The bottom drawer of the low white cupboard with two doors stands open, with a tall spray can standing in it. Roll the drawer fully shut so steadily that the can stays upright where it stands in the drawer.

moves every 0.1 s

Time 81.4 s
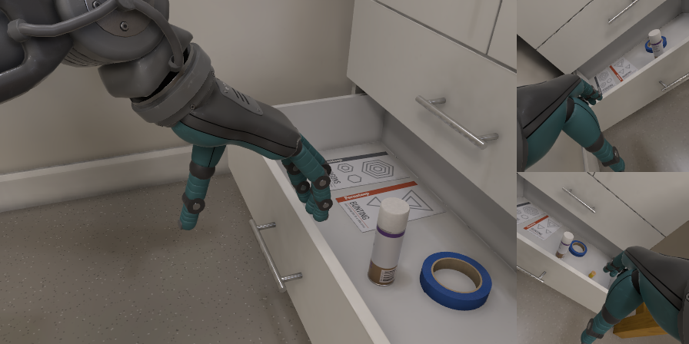C535 R498568337500600500596500530096t515488623i521606624m504606625r487607622e410522265 L455581443501600500404501471096t515512623i521394624m504394625r487393622e341536444

hold
R499502503
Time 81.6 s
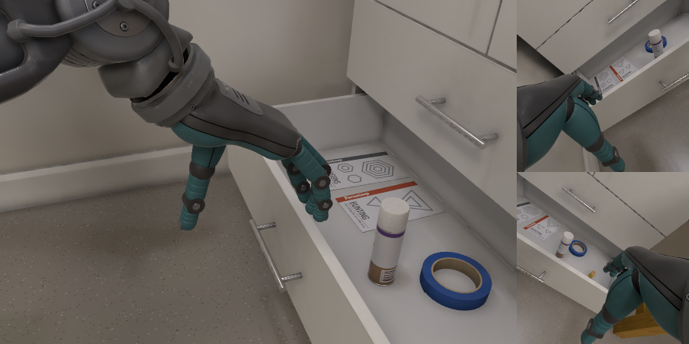C535 R498568337500600500596500530096t515488623i521606624m504606625r487607622e410522265 L455581443501600500404501471096t515512623i521394624m504394625r487393622e341536444

R497506509
R494514518
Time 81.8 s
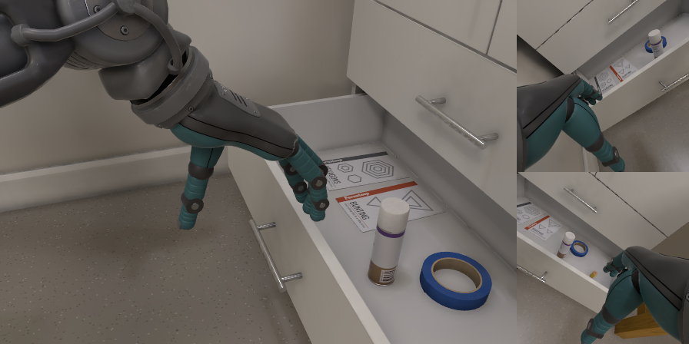C535 R497570339500600500596500530096t515488623i521606624m504606625r487607622e410522266 L455581443501600500404501471096t515512623i521394624m504394625r487393622e341536444

R491523528500500499500
R488532536
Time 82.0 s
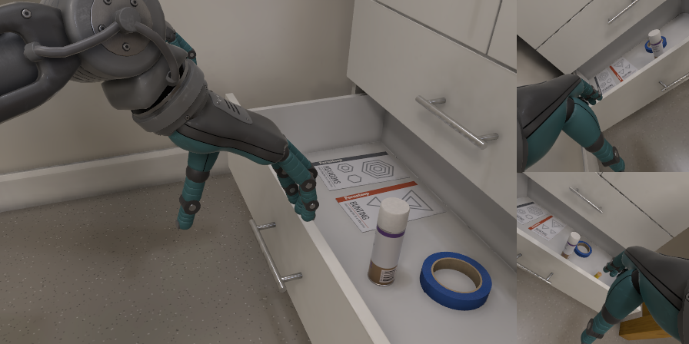C535 R495575346501600500595499530096t515488623i521606624m504606625r487607622e409525270 L455581443501600500404501471096t515512623i521394624m504394625r487393622e341536444

R487537539501500498500
R487540539501500498500
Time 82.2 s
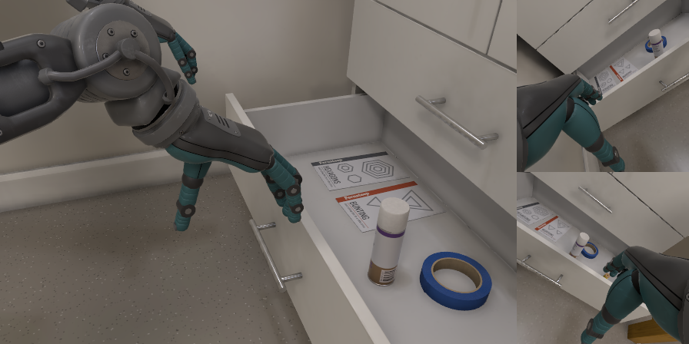C535 R493583354502600501596498530096t515488623i521606624m504606625r487607622e407529277 L455581443501600500404501471096t515512623i521394624m504394625r487393622e341536444

R487542537501500497500
R489543535501500497500
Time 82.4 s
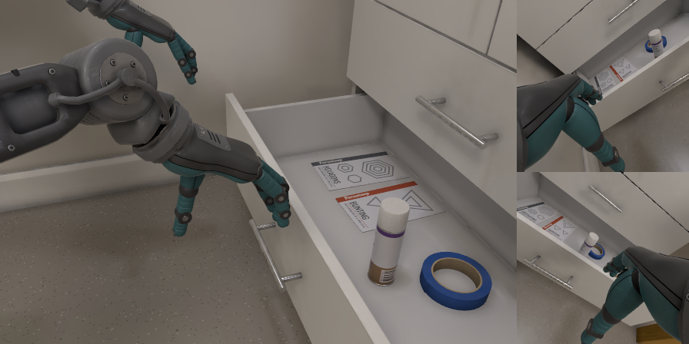C535 R490592362504600501595496530096t515488623i521606624m504606625r487607622e405533284 L455581443501600500404501471096t515512623i521394624m504394625r487393622e341536444

R490546533501500497500
R492547531501499497500
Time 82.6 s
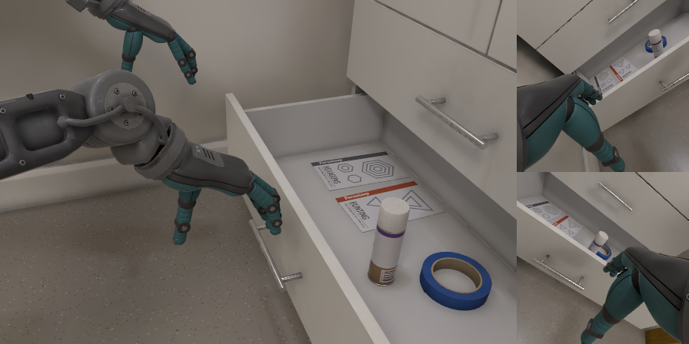C535 R488602368505600502595494530096t515488623i521606624m504606625r487607622e403536291 L455581443501600500404501471096t515512623i521394624m504394625r487393622e341536444

R493549528501499497500
R497548525e510504529
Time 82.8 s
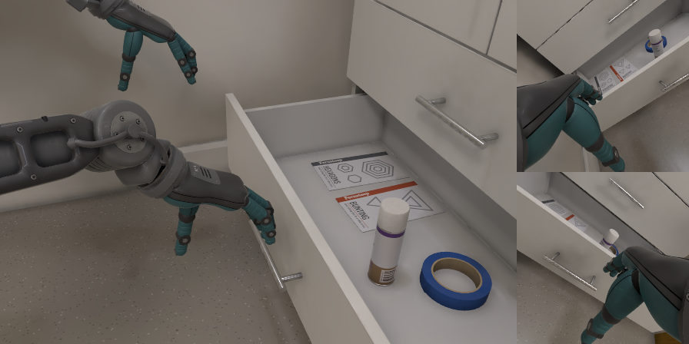C535 R487612374507600502595493530096t515488623i521606624m504606625r487607622e403537298 L455581443501600500404501471096t515512623i521394624m504394625r487393622e341536444

R501546522501500499500e518501527
R507535515e517500525
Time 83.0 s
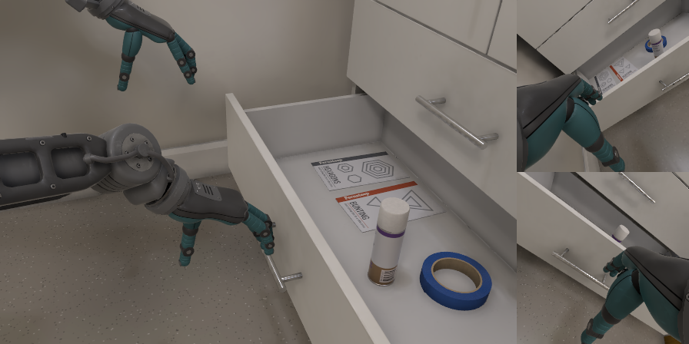C535 R488621379508600503595492530096t515488623i521606624m504606625r487607622e406538304 L455581443501600500404501471096t515512623i521394624m504394625r487393622e341536444

R510521510e512500521
R508510505e508499512
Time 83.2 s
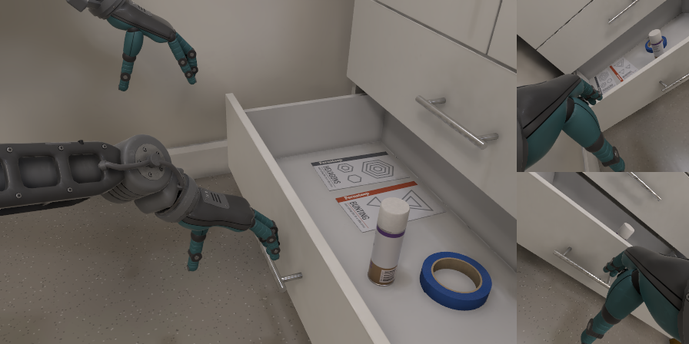C535 R490625380508600503595492530096t515488623i521606624m504606625r487607622e409538309 L455581443501600500404501471096t515512623i521394624m504394625r487393622e341536444

Re503500504
hold
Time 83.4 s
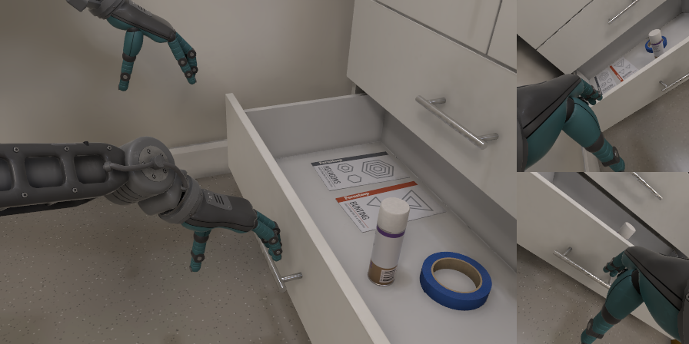C535 R490625381508600503595492530096t515488623i521606624m504606625r487607622e410537310 L455581443501600500404501471096t515512623i521394624m504394625r487393622e341536444

hold
hold
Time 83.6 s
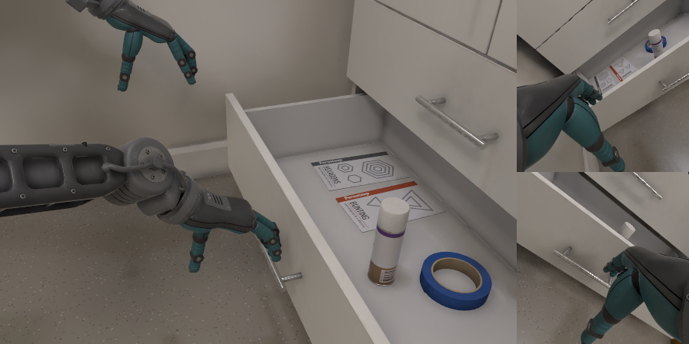C535 R490625380508600503595492530096t515488623i521606624m504606625r487607622e410538310 L455581443501600500404501471096t515512623i521394624m504394625r487393622e341536444

hold
hold
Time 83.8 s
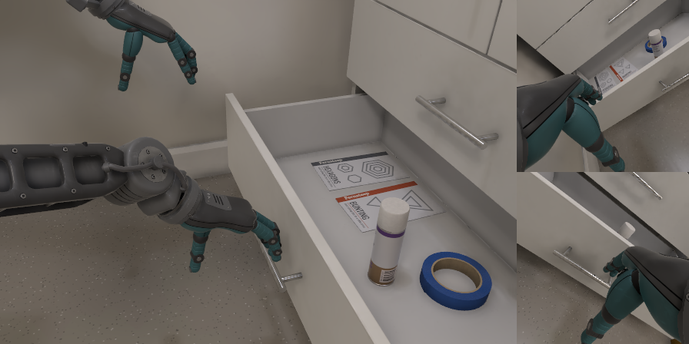C535 R490625380508600503595492530096t515488623i521606624m504606625r487607622e410538310 L455581443501600500404501471096t515512623i521394624m504394625r487393622e341536444

R501500500
R501500500
hold
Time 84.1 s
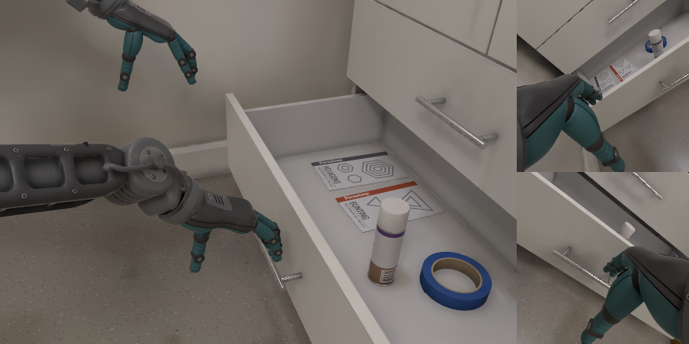C535 R490625380508600503595492530096t515488623i521606624m504606625r487607622e410538310 L455581443501600500404501471096t515512623i521394624m504394625r487393622e341536444

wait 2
R499500499 L499500499 B501500501
R498500497500501499500 L499500497 B502500502
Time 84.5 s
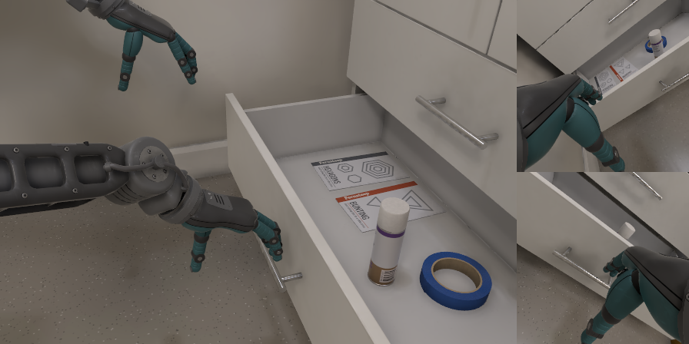C535 R490625381508600503595492530096t515488623i521606624m504606625r487607622e410538310 L455581443501600500404501470096t515512623i521394624m504394625r487393622e341536444

R496500494 L499500496500501500500 B504500504
R495500493500501500500 L499500495500502500500 B505500506
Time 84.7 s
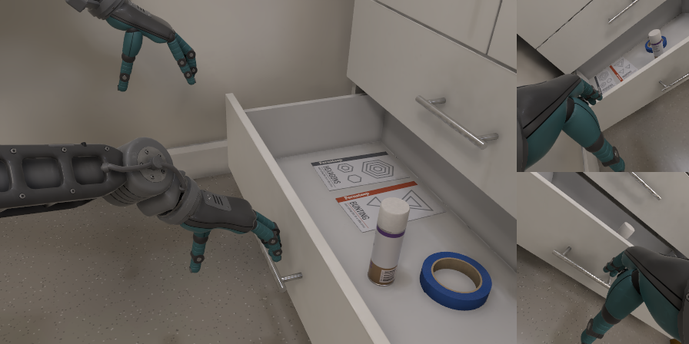C535 R490625380509600503595491530096t515488623i521606624m504606625r487607622e410538310 L455581442501600500404501470096t515512623i521394624m504394625r487393622e341536444

R495500491500502500500 L498500493500502500500 B507500508
R494500490500502500500 L497499492500502500500 B508500509
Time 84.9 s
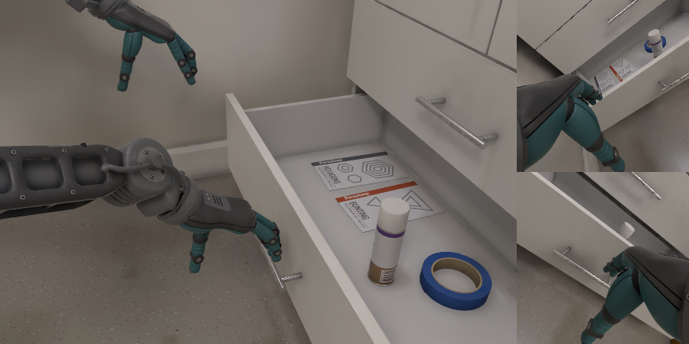C535 R490625380508600503595491530096t515488623i521606624m504606625r487607622e410538309 L455581443501600500404501471096t515512623i521394624m504394625r487393622e341536444

R492500488500502500500 L496499491500502500500 B510500511
R490500487500502500500 L496500490500502500500 B511500512
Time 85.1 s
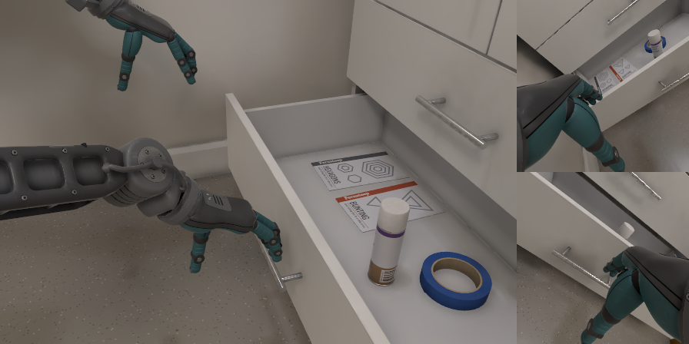C535 R490625380508600503595491530096t515488623i521606624m504606625r487607622e411538308 L455581443501600500404501471096t515512623i521394624m504394625r487393622e341536444

R489500486500503500500 L496501488500503500500 B512500513
R489500484500503500500 L495500487500503500500 B513499514
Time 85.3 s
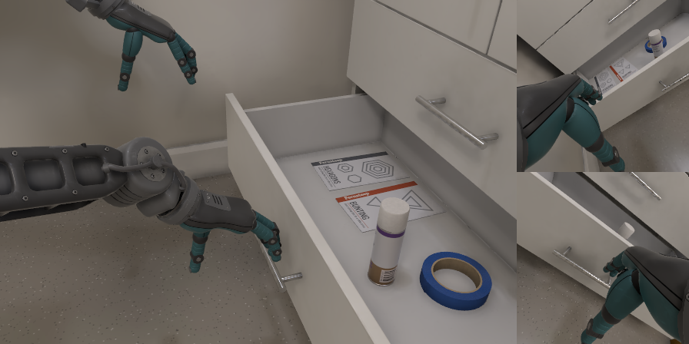C535 R490625380508600503595491530096t515488623i521606624m504606625r487607622e412538308 L455581443501600500404501471096t515512623i521394624m504394625r487393622e341536444

R488500483500503500500 L494500487500503500500 B515499516
R487500481500504500500 L494500486500503500500 B515499517
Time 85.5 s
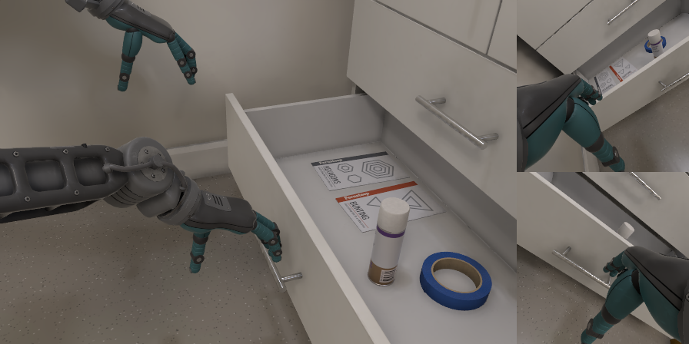C535 R490625380508600503595491530096t515488623i521606624m504606625r487607622e413538307 L455581442501600500404501471096t515512623i521394624m504394625r487393622e341536443

R486500482500504500500e487498485 L494500487500504500500 B516499517
R485500482500504500500 L493500486500504500500 B516499518
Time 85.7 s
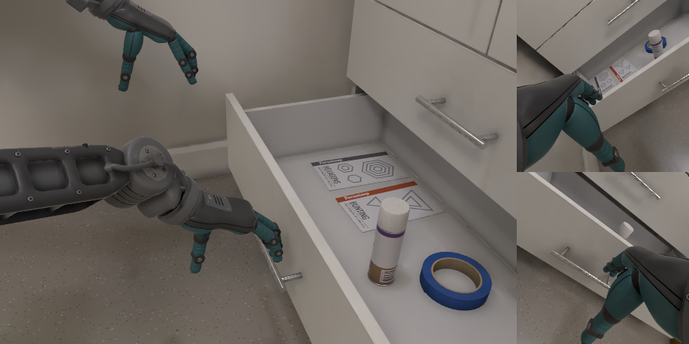C535 R491625380508600503595491529096t515488623i521606624m504606625r487607622e415538305 L455581442501600501404501471096t515512623i521394624m504394625r487393622e341535443

R484500482500503500500 L492500485500504500500 B517499519
R484500481500504500500 L493500485500504500500 B517498519
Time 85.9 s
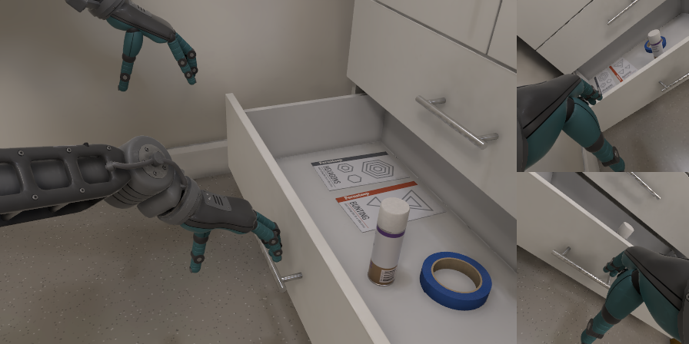C535 R490625380509600503595491530096t515488623i521606624m504606625r487607622e417537304 L455581443501600501404501471096t515512623i521394624m504394625r487393622e341535442

R484500481500504500500 L493500485500504500500 B517498519
R484500481500504500500 L493500485500504500500 B517498519
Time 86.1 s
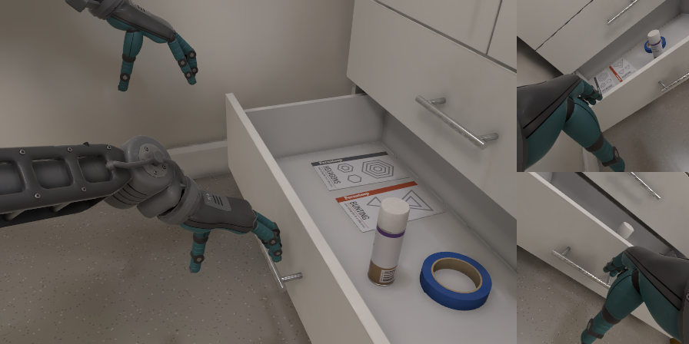C535 R490625380509600503595491529096t515488623i521606624m504606625r487607622e418536304 L455581442501600501404501471096t515512623i521394624m504394625r487393622e341534442

R484500481500504500500 L492500487500504500500 B517497519
R484500482499504500500 L492500487500504500500 B517497519
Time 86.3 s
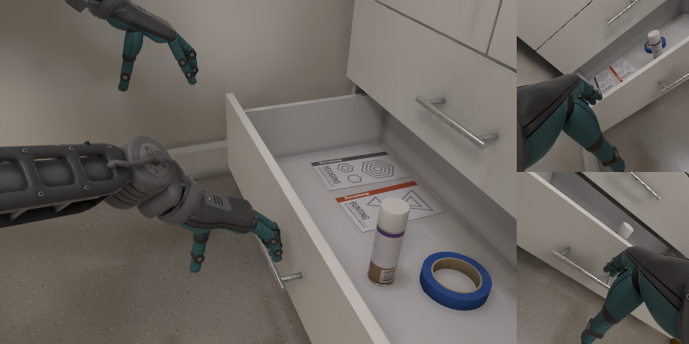C535 R490625380509600503595491529096t515488623i521606624m504606625r487607622e420535303 L455581442501600501404501471096t515512623i521394624m504394625r487393622e341534441

R485500482499504500500 L493500486500503500500 B517497519
R485501484500504501500 L493500488500503500500 B516497518
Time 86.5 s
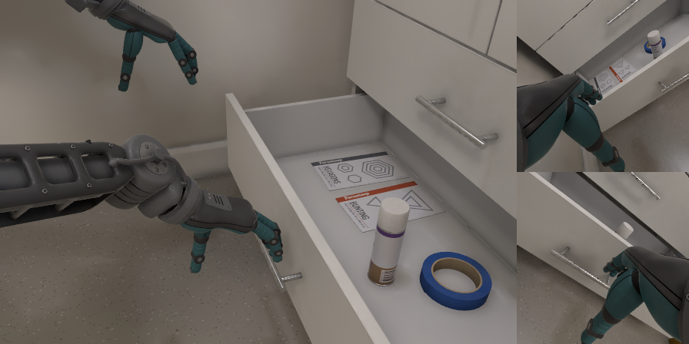C535 R491625380509600502595491529096t515488623i521606624m504606625r487607622e422534303 L456581442501600501404501471096t515512623i521394624m504394625r487393622e341533440

R485500485500503500500 L494500488500504500500 B515497517
R486500485500503500500 L493500489500504500500 B514497516
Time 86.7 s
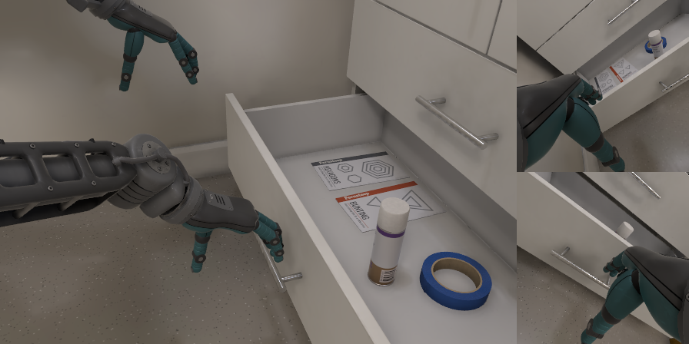C535 R491625380508600503595491529096t515488623i521606624m504606625r487607622e424533303 L456581442501600501404501471096t515512623i521394624m504394625r487393622e341533440

R486500486500503500500e490494490 L493500490500503500500 B513497516
R488501487500503500500 L494501491499503500500 B512497515
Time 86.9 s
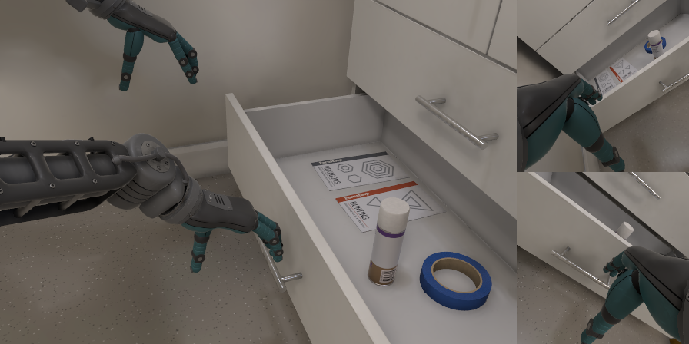C535 R491625380508600503595491529096t515488623i521606624m504606625r487607622e426532302 L456581443501600501404501471096t515512623i521394624m504394625r487393622e341532439

R489500488500502500500 L495501491 B511497513
R491500490500502500500 L496500492500502501500 B510497511
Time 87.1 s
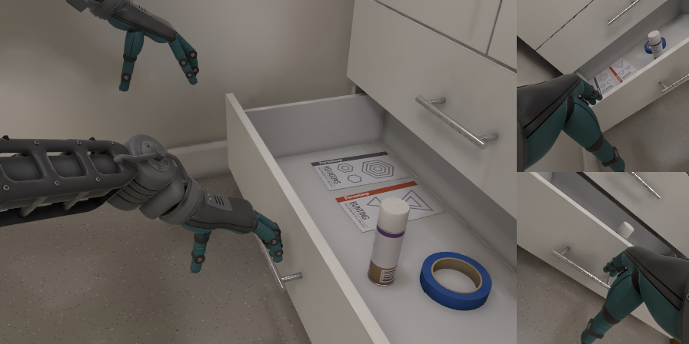C535 R491625380508600503595491529096t515488623i521606624m504606625r487607622e428531302 L456581443501600500404501471096t515512623i521394624m504394625r487393622e341531439

R491500491500502500500 L496500493500502501500 B509498510
R492500492500502500500 L496500495500502500500 B507498509
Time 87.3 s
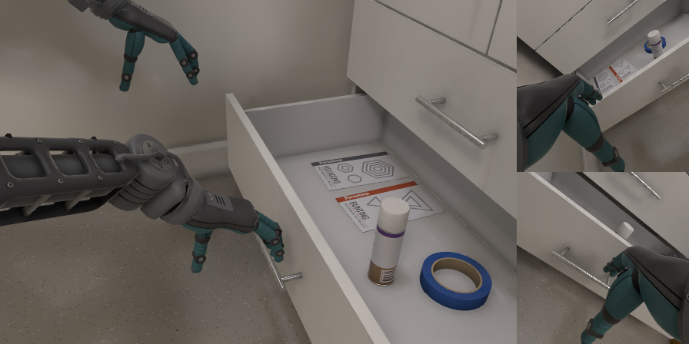C535 R491625380508600503595491529096t515488623i521606624m504606625r487607622e429530302 L456581442500600500404500471096t515512623i521394624m504394625r487393622e341531439

R493500495 L496500497 B506498508
R495500495500501500500 L497500497500501500500 B505499506
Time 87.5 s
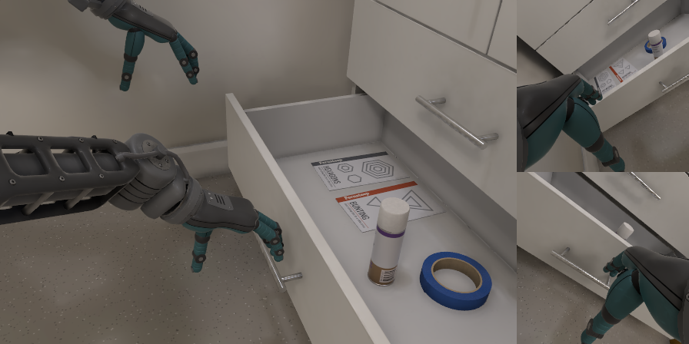C535 R491625380508600503595491530096t515488623i521606624m504606625r487607622e430530302 L456581443501600500404501471096t515512623i521394624m504394625r487393622e341531438

R497500496500501500500 L499500497500501500500 B504499504
L500500499
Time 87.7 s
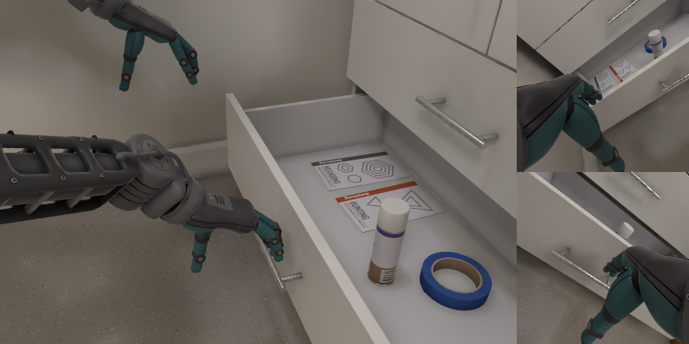C535 R491625380508600503595491530096t515488623i521606624m504606625r487607622e431529302 L456581443501600500404501471096t515512623i521394624m504394625r487393622e341531438

R499500499
L499500499
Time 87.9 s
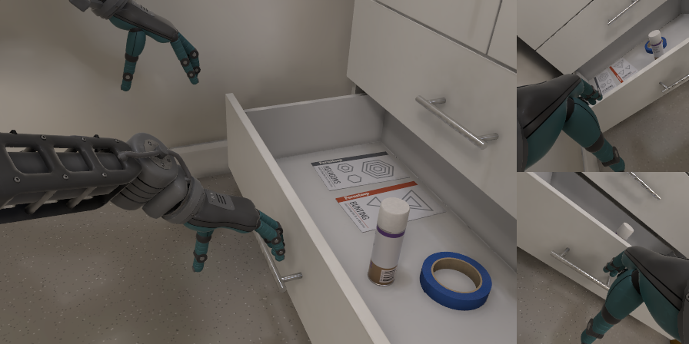C535 R491625380509600503595491530096t515488623i521606624m504606625r487607622e431529302 L456581443501600500404501471096t515512623i521394624m504394625r487393622e341531438

hold
hold
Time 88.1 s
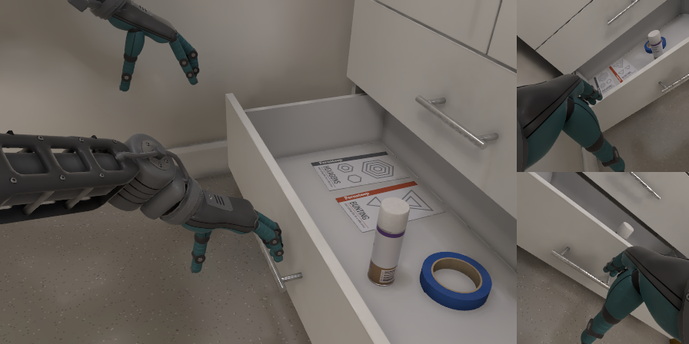C535 R491625380508600503595491530096t515488623i521606624m504606625r487607622e431529302 L456581443501600500404501471096t515512623i521394624m504394625r487393622e341531438

hold
hold
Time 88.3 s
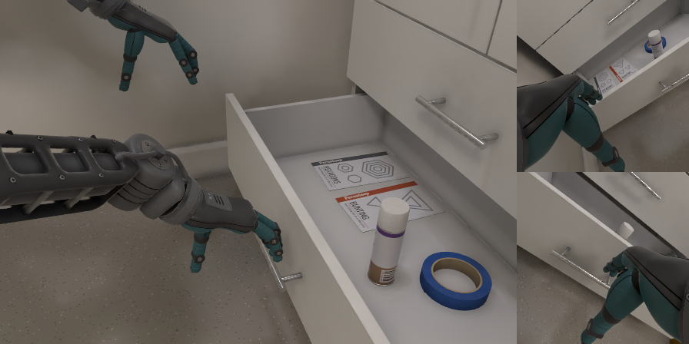C535 R491625380508600503595491530096t515488623i521606624m504606625r487607622e431529302 L456581443501600500404501471096t515512623i521394624m504394625r487393622e341531438

hold
hold
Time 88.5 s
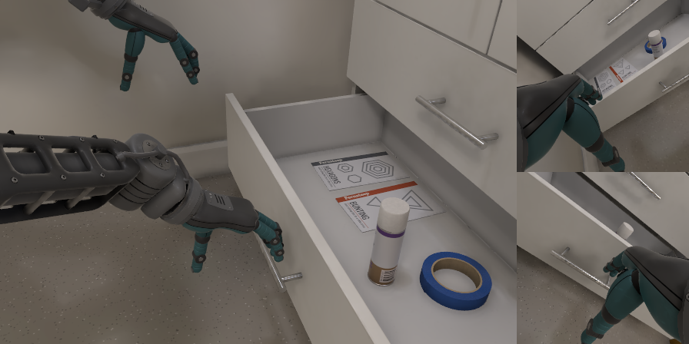C535 R491625380508600503595491530096t515488623i521606624m504606625r487607622e431529302 L456581443501600500404501471096t515512623i521394624m504394625r487393622e341531438

R503501502
R508502505
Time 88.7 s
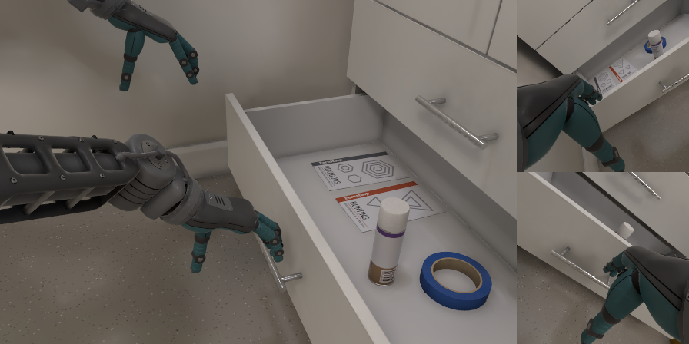C535 R491625380508600503595491530096t515488623i521606624m504606625r487607622e431529302 L456581443501600500404501471096t515512623i521394624m504394625r487393622e341531438

R513501506
R516500506
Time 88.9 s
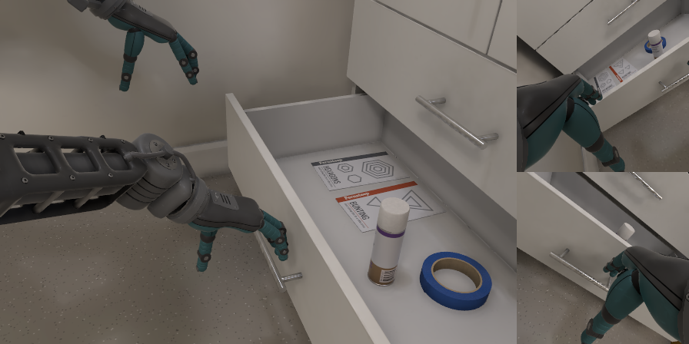C535 R493626381508600503595491530096t515488623i521606624m504606625r487607622e433530303 L456581443501600500404501471096t515512623i521394624m504394625r487393622e341531438

R516500504
R516500504
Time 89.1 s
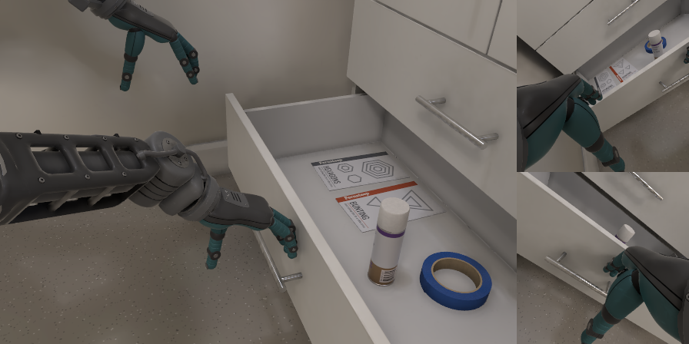C535 R497626383508600503595491530096t515488623i521606624m504606625r487607622e435531304 L456581443501600500404501471096t515512623i521394624m504394625r487393622e341531438

R518500505
R524500508
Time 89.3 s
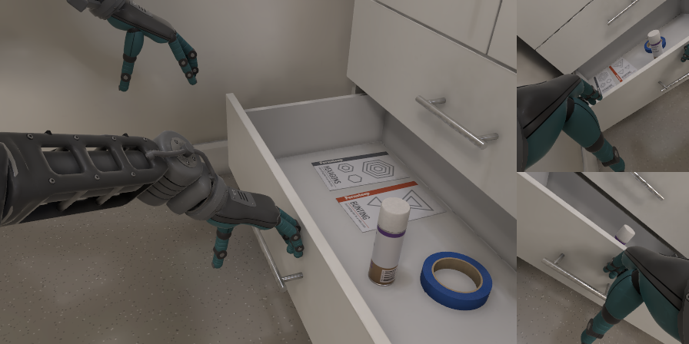C535 R499626383508600503595491530096t515488623i521606624m504601626r487607622e436532305 L455581442501600500404501471096t515512623i521394624m504394625r487393622e341531438

R534499510m500507499
R540499512m500509498
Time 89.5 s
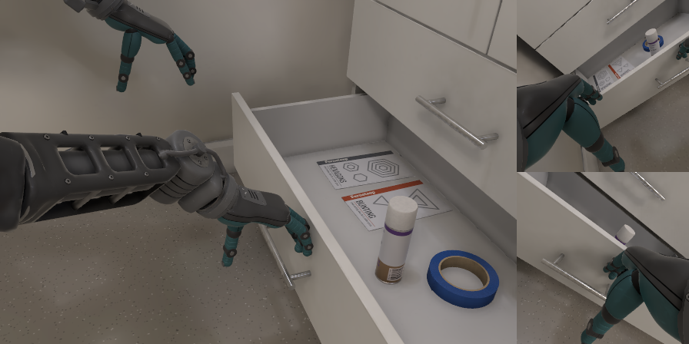C535 R502626384508600503595491530096t515488623i521606624m504600626r487607622e439533307 L455581442500600500404500471096t515512623i521394624m504394625r487393622e341531438

R543499513m500511498
R542499513m500512498e531505512
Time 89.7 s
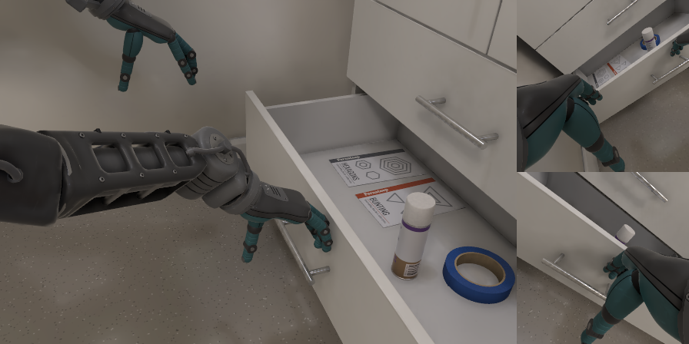C535 R512626387508600503595491529096t515488623i521606624m504601626r488607622e444535310 L455581443501600500404501471096t515512623i521394624m504394625r487393622e341531438

R541498512m500511497
R539498512m500510497
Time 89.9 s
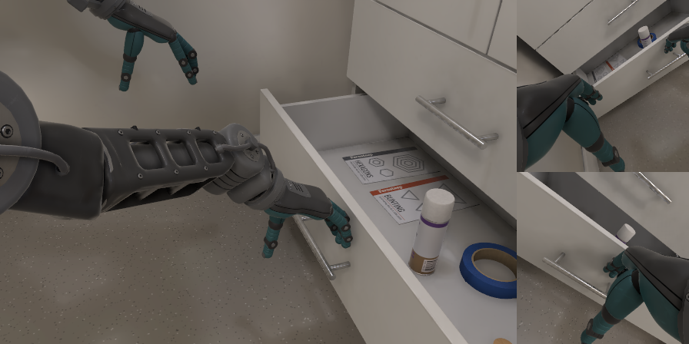C535 R519626390508600503595492529096t515488623i521606624m504604626r488607622e451535313 L456581443501600500404501471096t515512623i521394624m504394625r487393622e341531438

R539498512
R540498512m500509497
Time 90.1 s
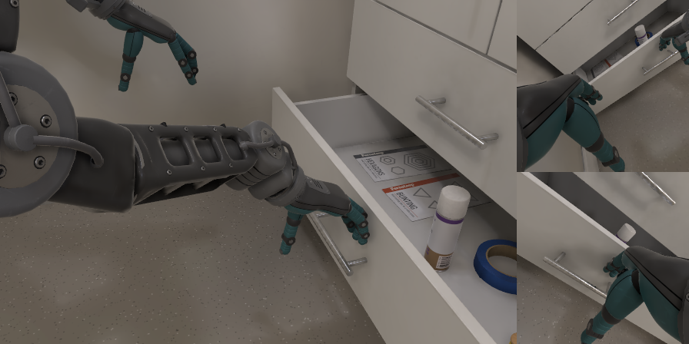C535 R526626392508600503595492530096t515488623i521606624m504606625r488607622e456536316 L455581442501600500404501471096t515512623i521394624m504394625r487393622e341531438

R541497512
R542497512m500509498
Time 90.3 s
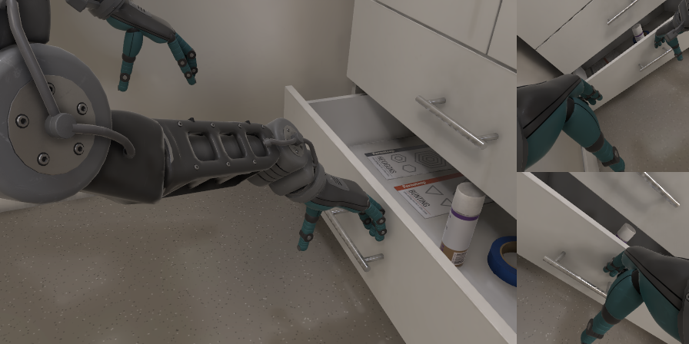C535 R533626394508600503595492530096t515488623i521606624m504606625r488607622e461536320 L455581443501600500404501471096t515512623i521394624m504394625r487393622e341531438

R542497513
R541497513
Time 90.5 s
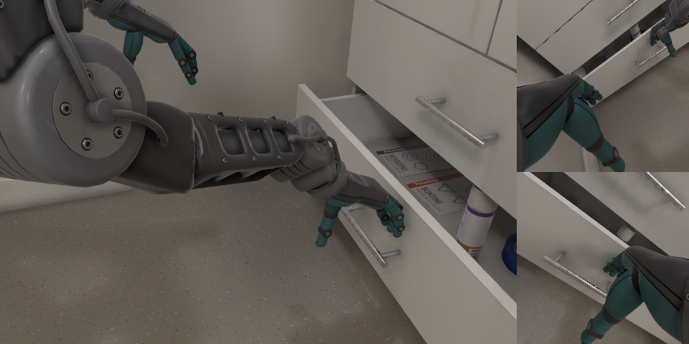C535 R541626396508600503595492529096t515488623i521606624m505607625r488607622e466536324 L455581443501600500404501471096t515512623i521394624m504394625r487393622e341531438

R540497512m499507498
R539497512
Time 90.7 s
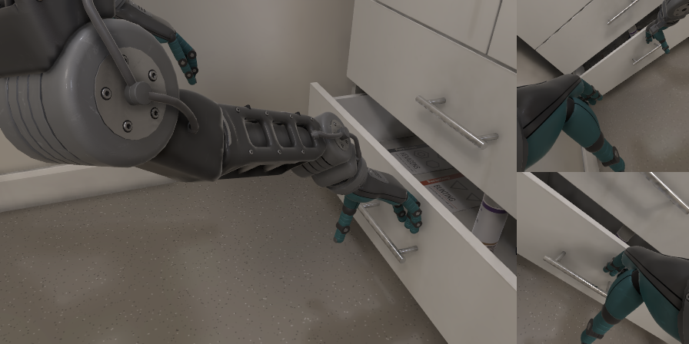C535 R548626399508600503595492530096t515488623i521606624m505608625r488607622e471535329 L455581443501600500404501471096t515512623i521394624m504394625r487393622e341531438

R537497511
R533497510m499506498
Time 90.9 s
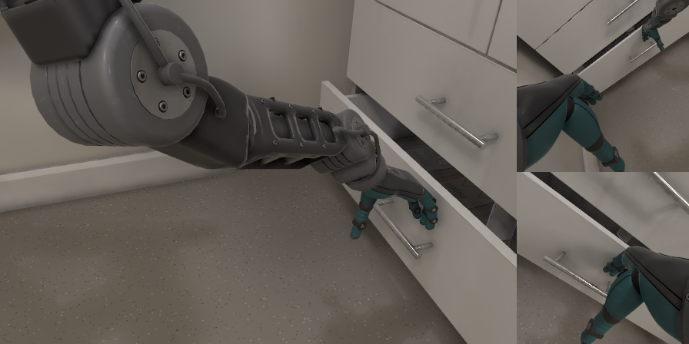C535 R555626401508600503595492530096t515488623i521606624m504608625r488607622e476534333 L455581443501600500404501471096t515512623i521394624m504394625r487393622e341531438

R526497508
R520498506m499505498
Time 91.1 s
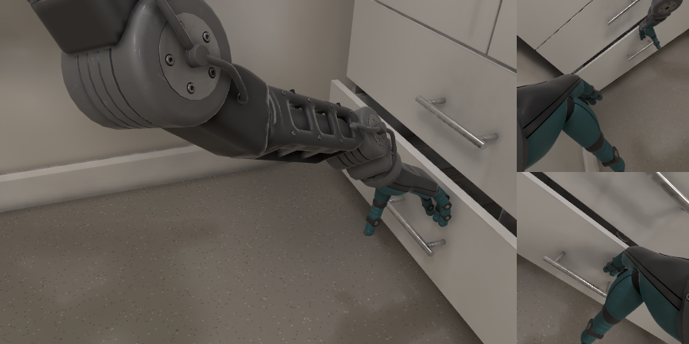C535 R559626402508600503595492530096t515488623i521606624m504608625r488607622e479533337 L456581443501600500404501471096t515512623i521394624m504394625r487393622e341531438

R515499504
R512499503m499504499
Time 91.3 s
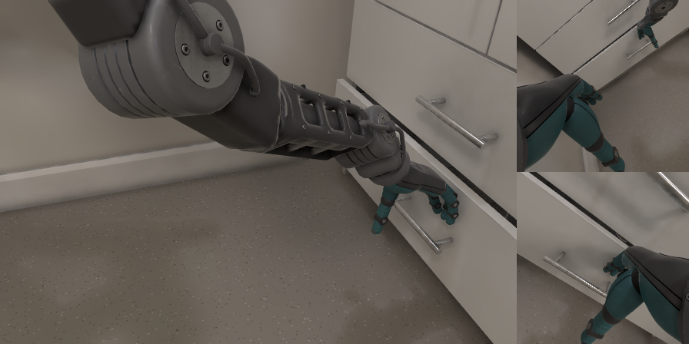C535 R563626403508600503595492530096t515488623i521606624m504609625r488607622e481532340 L456581443501600500404501471096t515512623i521394624m504394625r487393622e341531438

R512499503m499503499
R512499503
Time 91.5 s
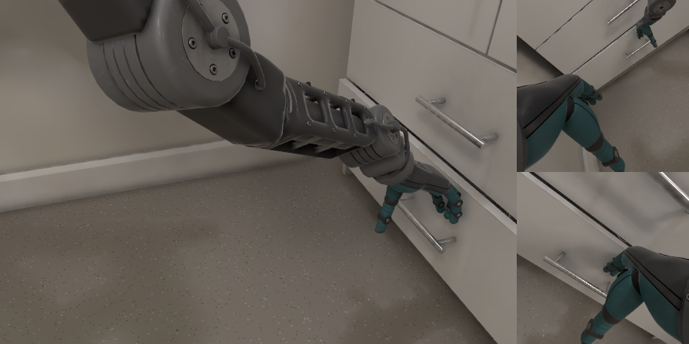C535 R565626404508600503595491530096t515488623i521606624m504608625r488607622e483531341 L455581443501600500404501471096t515512623i521394624m504394625r487393622e341531438

R513499503m500503499
R512499503
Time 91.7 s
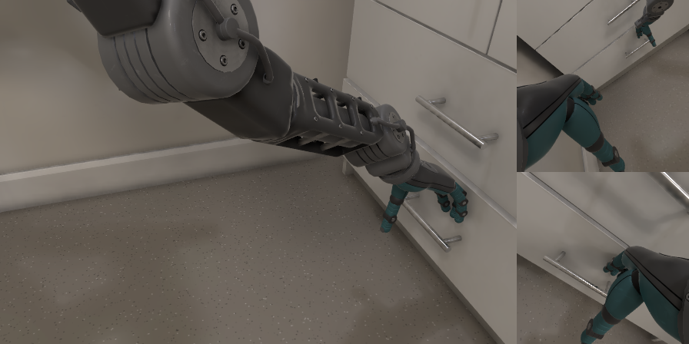C535 R567626404508600503595491530096t515488623i521606624m503610624r488607622e485530343 L456581443501600500404501471096t515512623i521394624m504394625r487393622e341531438

R508500503m500498501
R505500502m500499501
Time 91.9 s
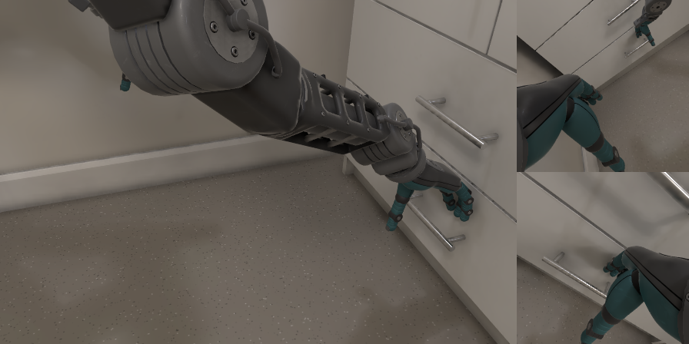C535 R569626405508600503595491530096t515488623i521606624m503607625r488607622e486529345 L456581443501600500404501471096t515512623i521394624m504394625r487393622e341531438

R505500502
Rm501501500
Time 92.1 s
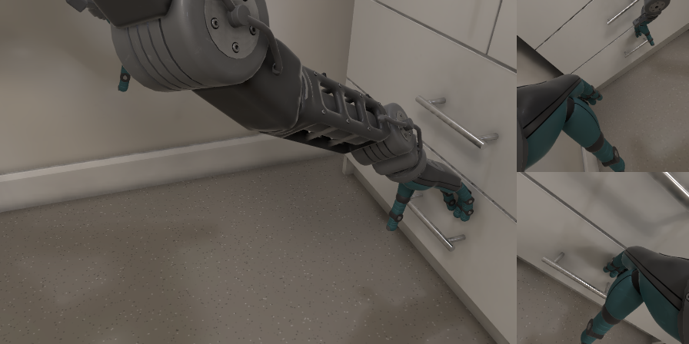C535 R569626405508600503595491529096t515488623i521606624m503605626r488607622e486529346 L455581442501600500404501471096t515512623i521394624m504394625r487393622e341531438

hold
Rm501505499
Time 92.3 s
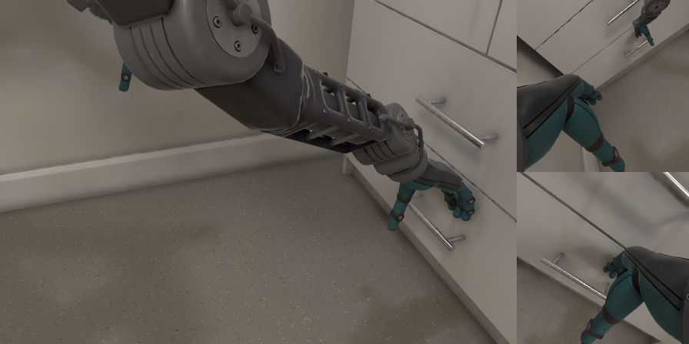C535 R570626405509600503595491529096t515488623i521606624m504603626r488607622e486529346 L456581442501600500404501471096t515512623i521394624m504394625r487393622e341531438

R501500501m501506498
R494499499
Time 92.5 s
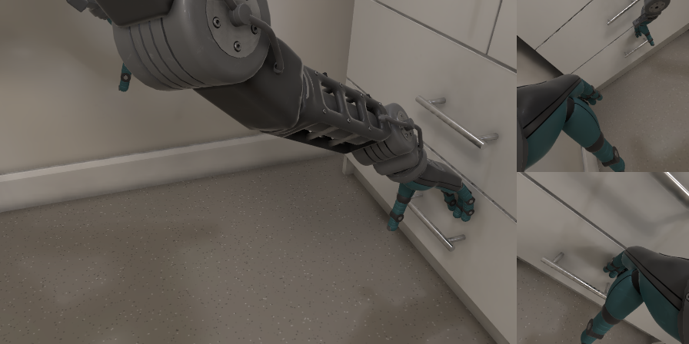C535 R569626405508600503595491529096t515488623i521606624m504604626r488607622e486529346 L456581442501600500404501471096t515512623i521394624m504394625r487393622e341531438

R484498496m501506498e489508478
R468496489
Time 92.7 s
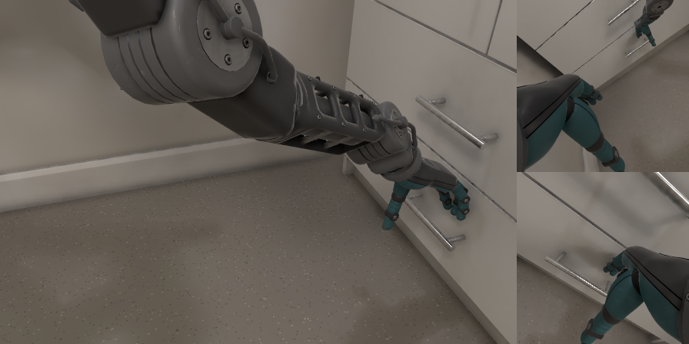C535 R566625405509600503595491529096t515488623i521606624m505609624r488607622e484530342 L456581443501600500404501471096t515512623i521394624m504394625r487393622e341531438

R455493485m500499501
R448488483m499497501
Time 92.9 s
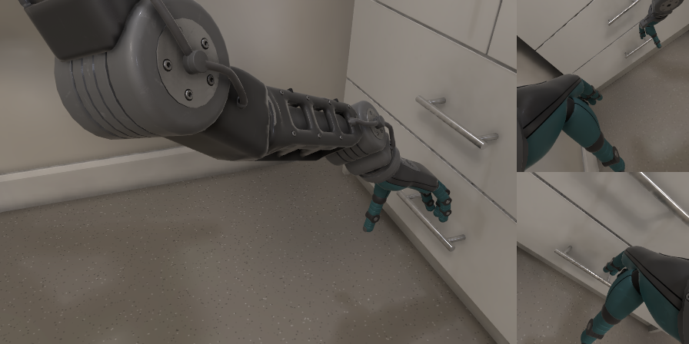C535 R556623401508600503595491529096t515488623i521606624m505609625r488607622e478533333 L456581443501600500404501471096t515512623i521394624m504394625r487393622e341531438

R449483484
R458481487
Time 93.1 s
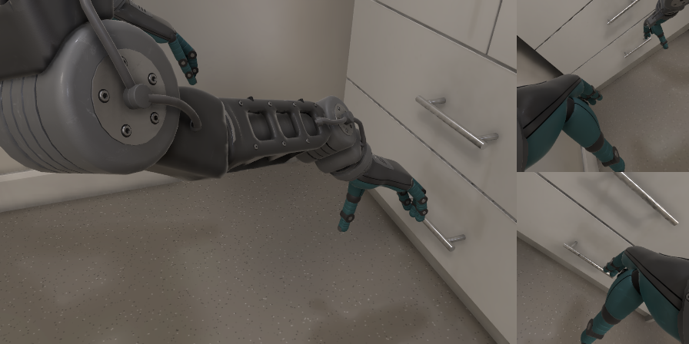C535 R545619398508600503595491530096t515488623i521606624m504607625r488607622e470535324 L456581442501600500404501471096t515512623i521394624m504394625r487393622e341531438

R469482491
R484489495
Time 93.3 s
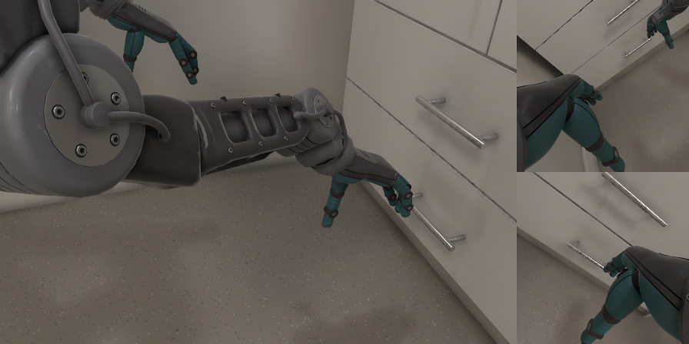C535 R540616396508600503595491530096t515488623i521606624m504606625r488607622e465535318 L456581443501600500404501471096t515512623i521394624m504394625r487393622e341531438

R494496498
hold
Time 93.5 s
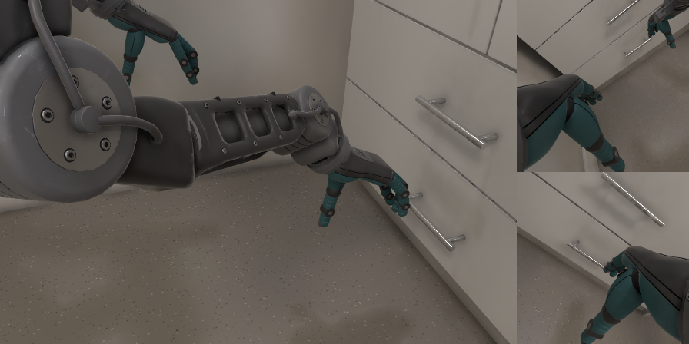C535 R539616395508600503595491530096t515488623i521606624m504606625r488607622e464535317 L456581443501600500404501471096t515512623i521394624m504394625r487393622e341531438

hold
hold
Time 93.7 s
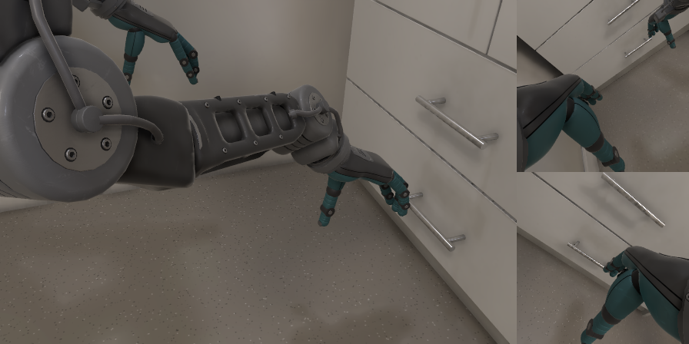C535 R539615396508600503595491530096t515488623i521606624m504606625r488607622e464535317 L456581443501600500404501471096t515512623i521394624m504394625r487393622e341531438

hold
hold
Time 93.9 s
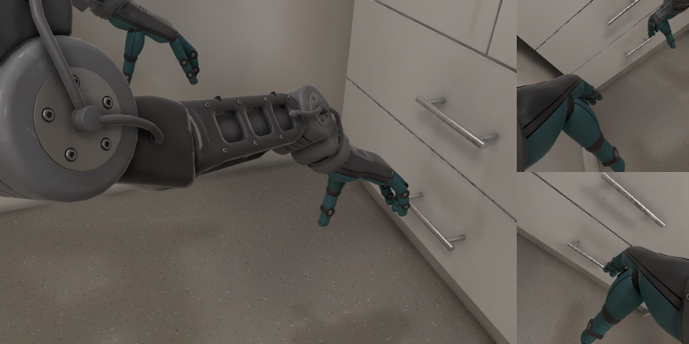C535 R539615396508600503595491530096t515488623i521606624m504606625r488607622e464535317 L456581443501600500404501471096t515512623i521394624m504394625r487393622e341531438

hold
hold
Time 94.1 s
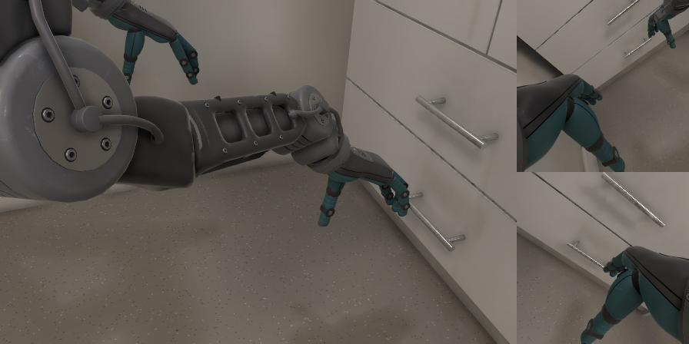C535 R539615396508600503595491530096t515488623i521606624m504606625r488607622e464535317 L456581443501600500404501471096t515512623i521394624m504394625r487393622e341531438

hold
hold
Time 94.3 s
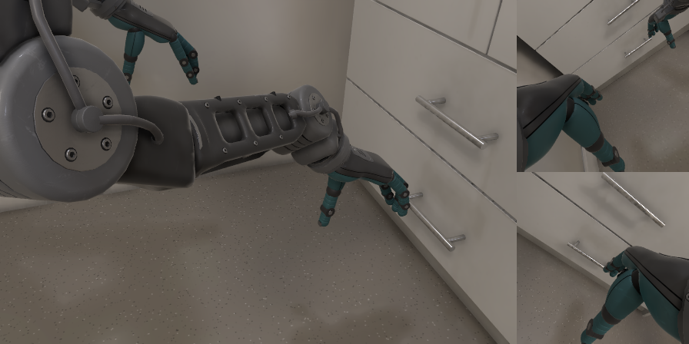C535 R539615396508600503595491530096t515488623i521606624m504606625r488607622e464535317 L456581443501600500404501471096t515512623i521394624m504394625r487393622e341531438

done
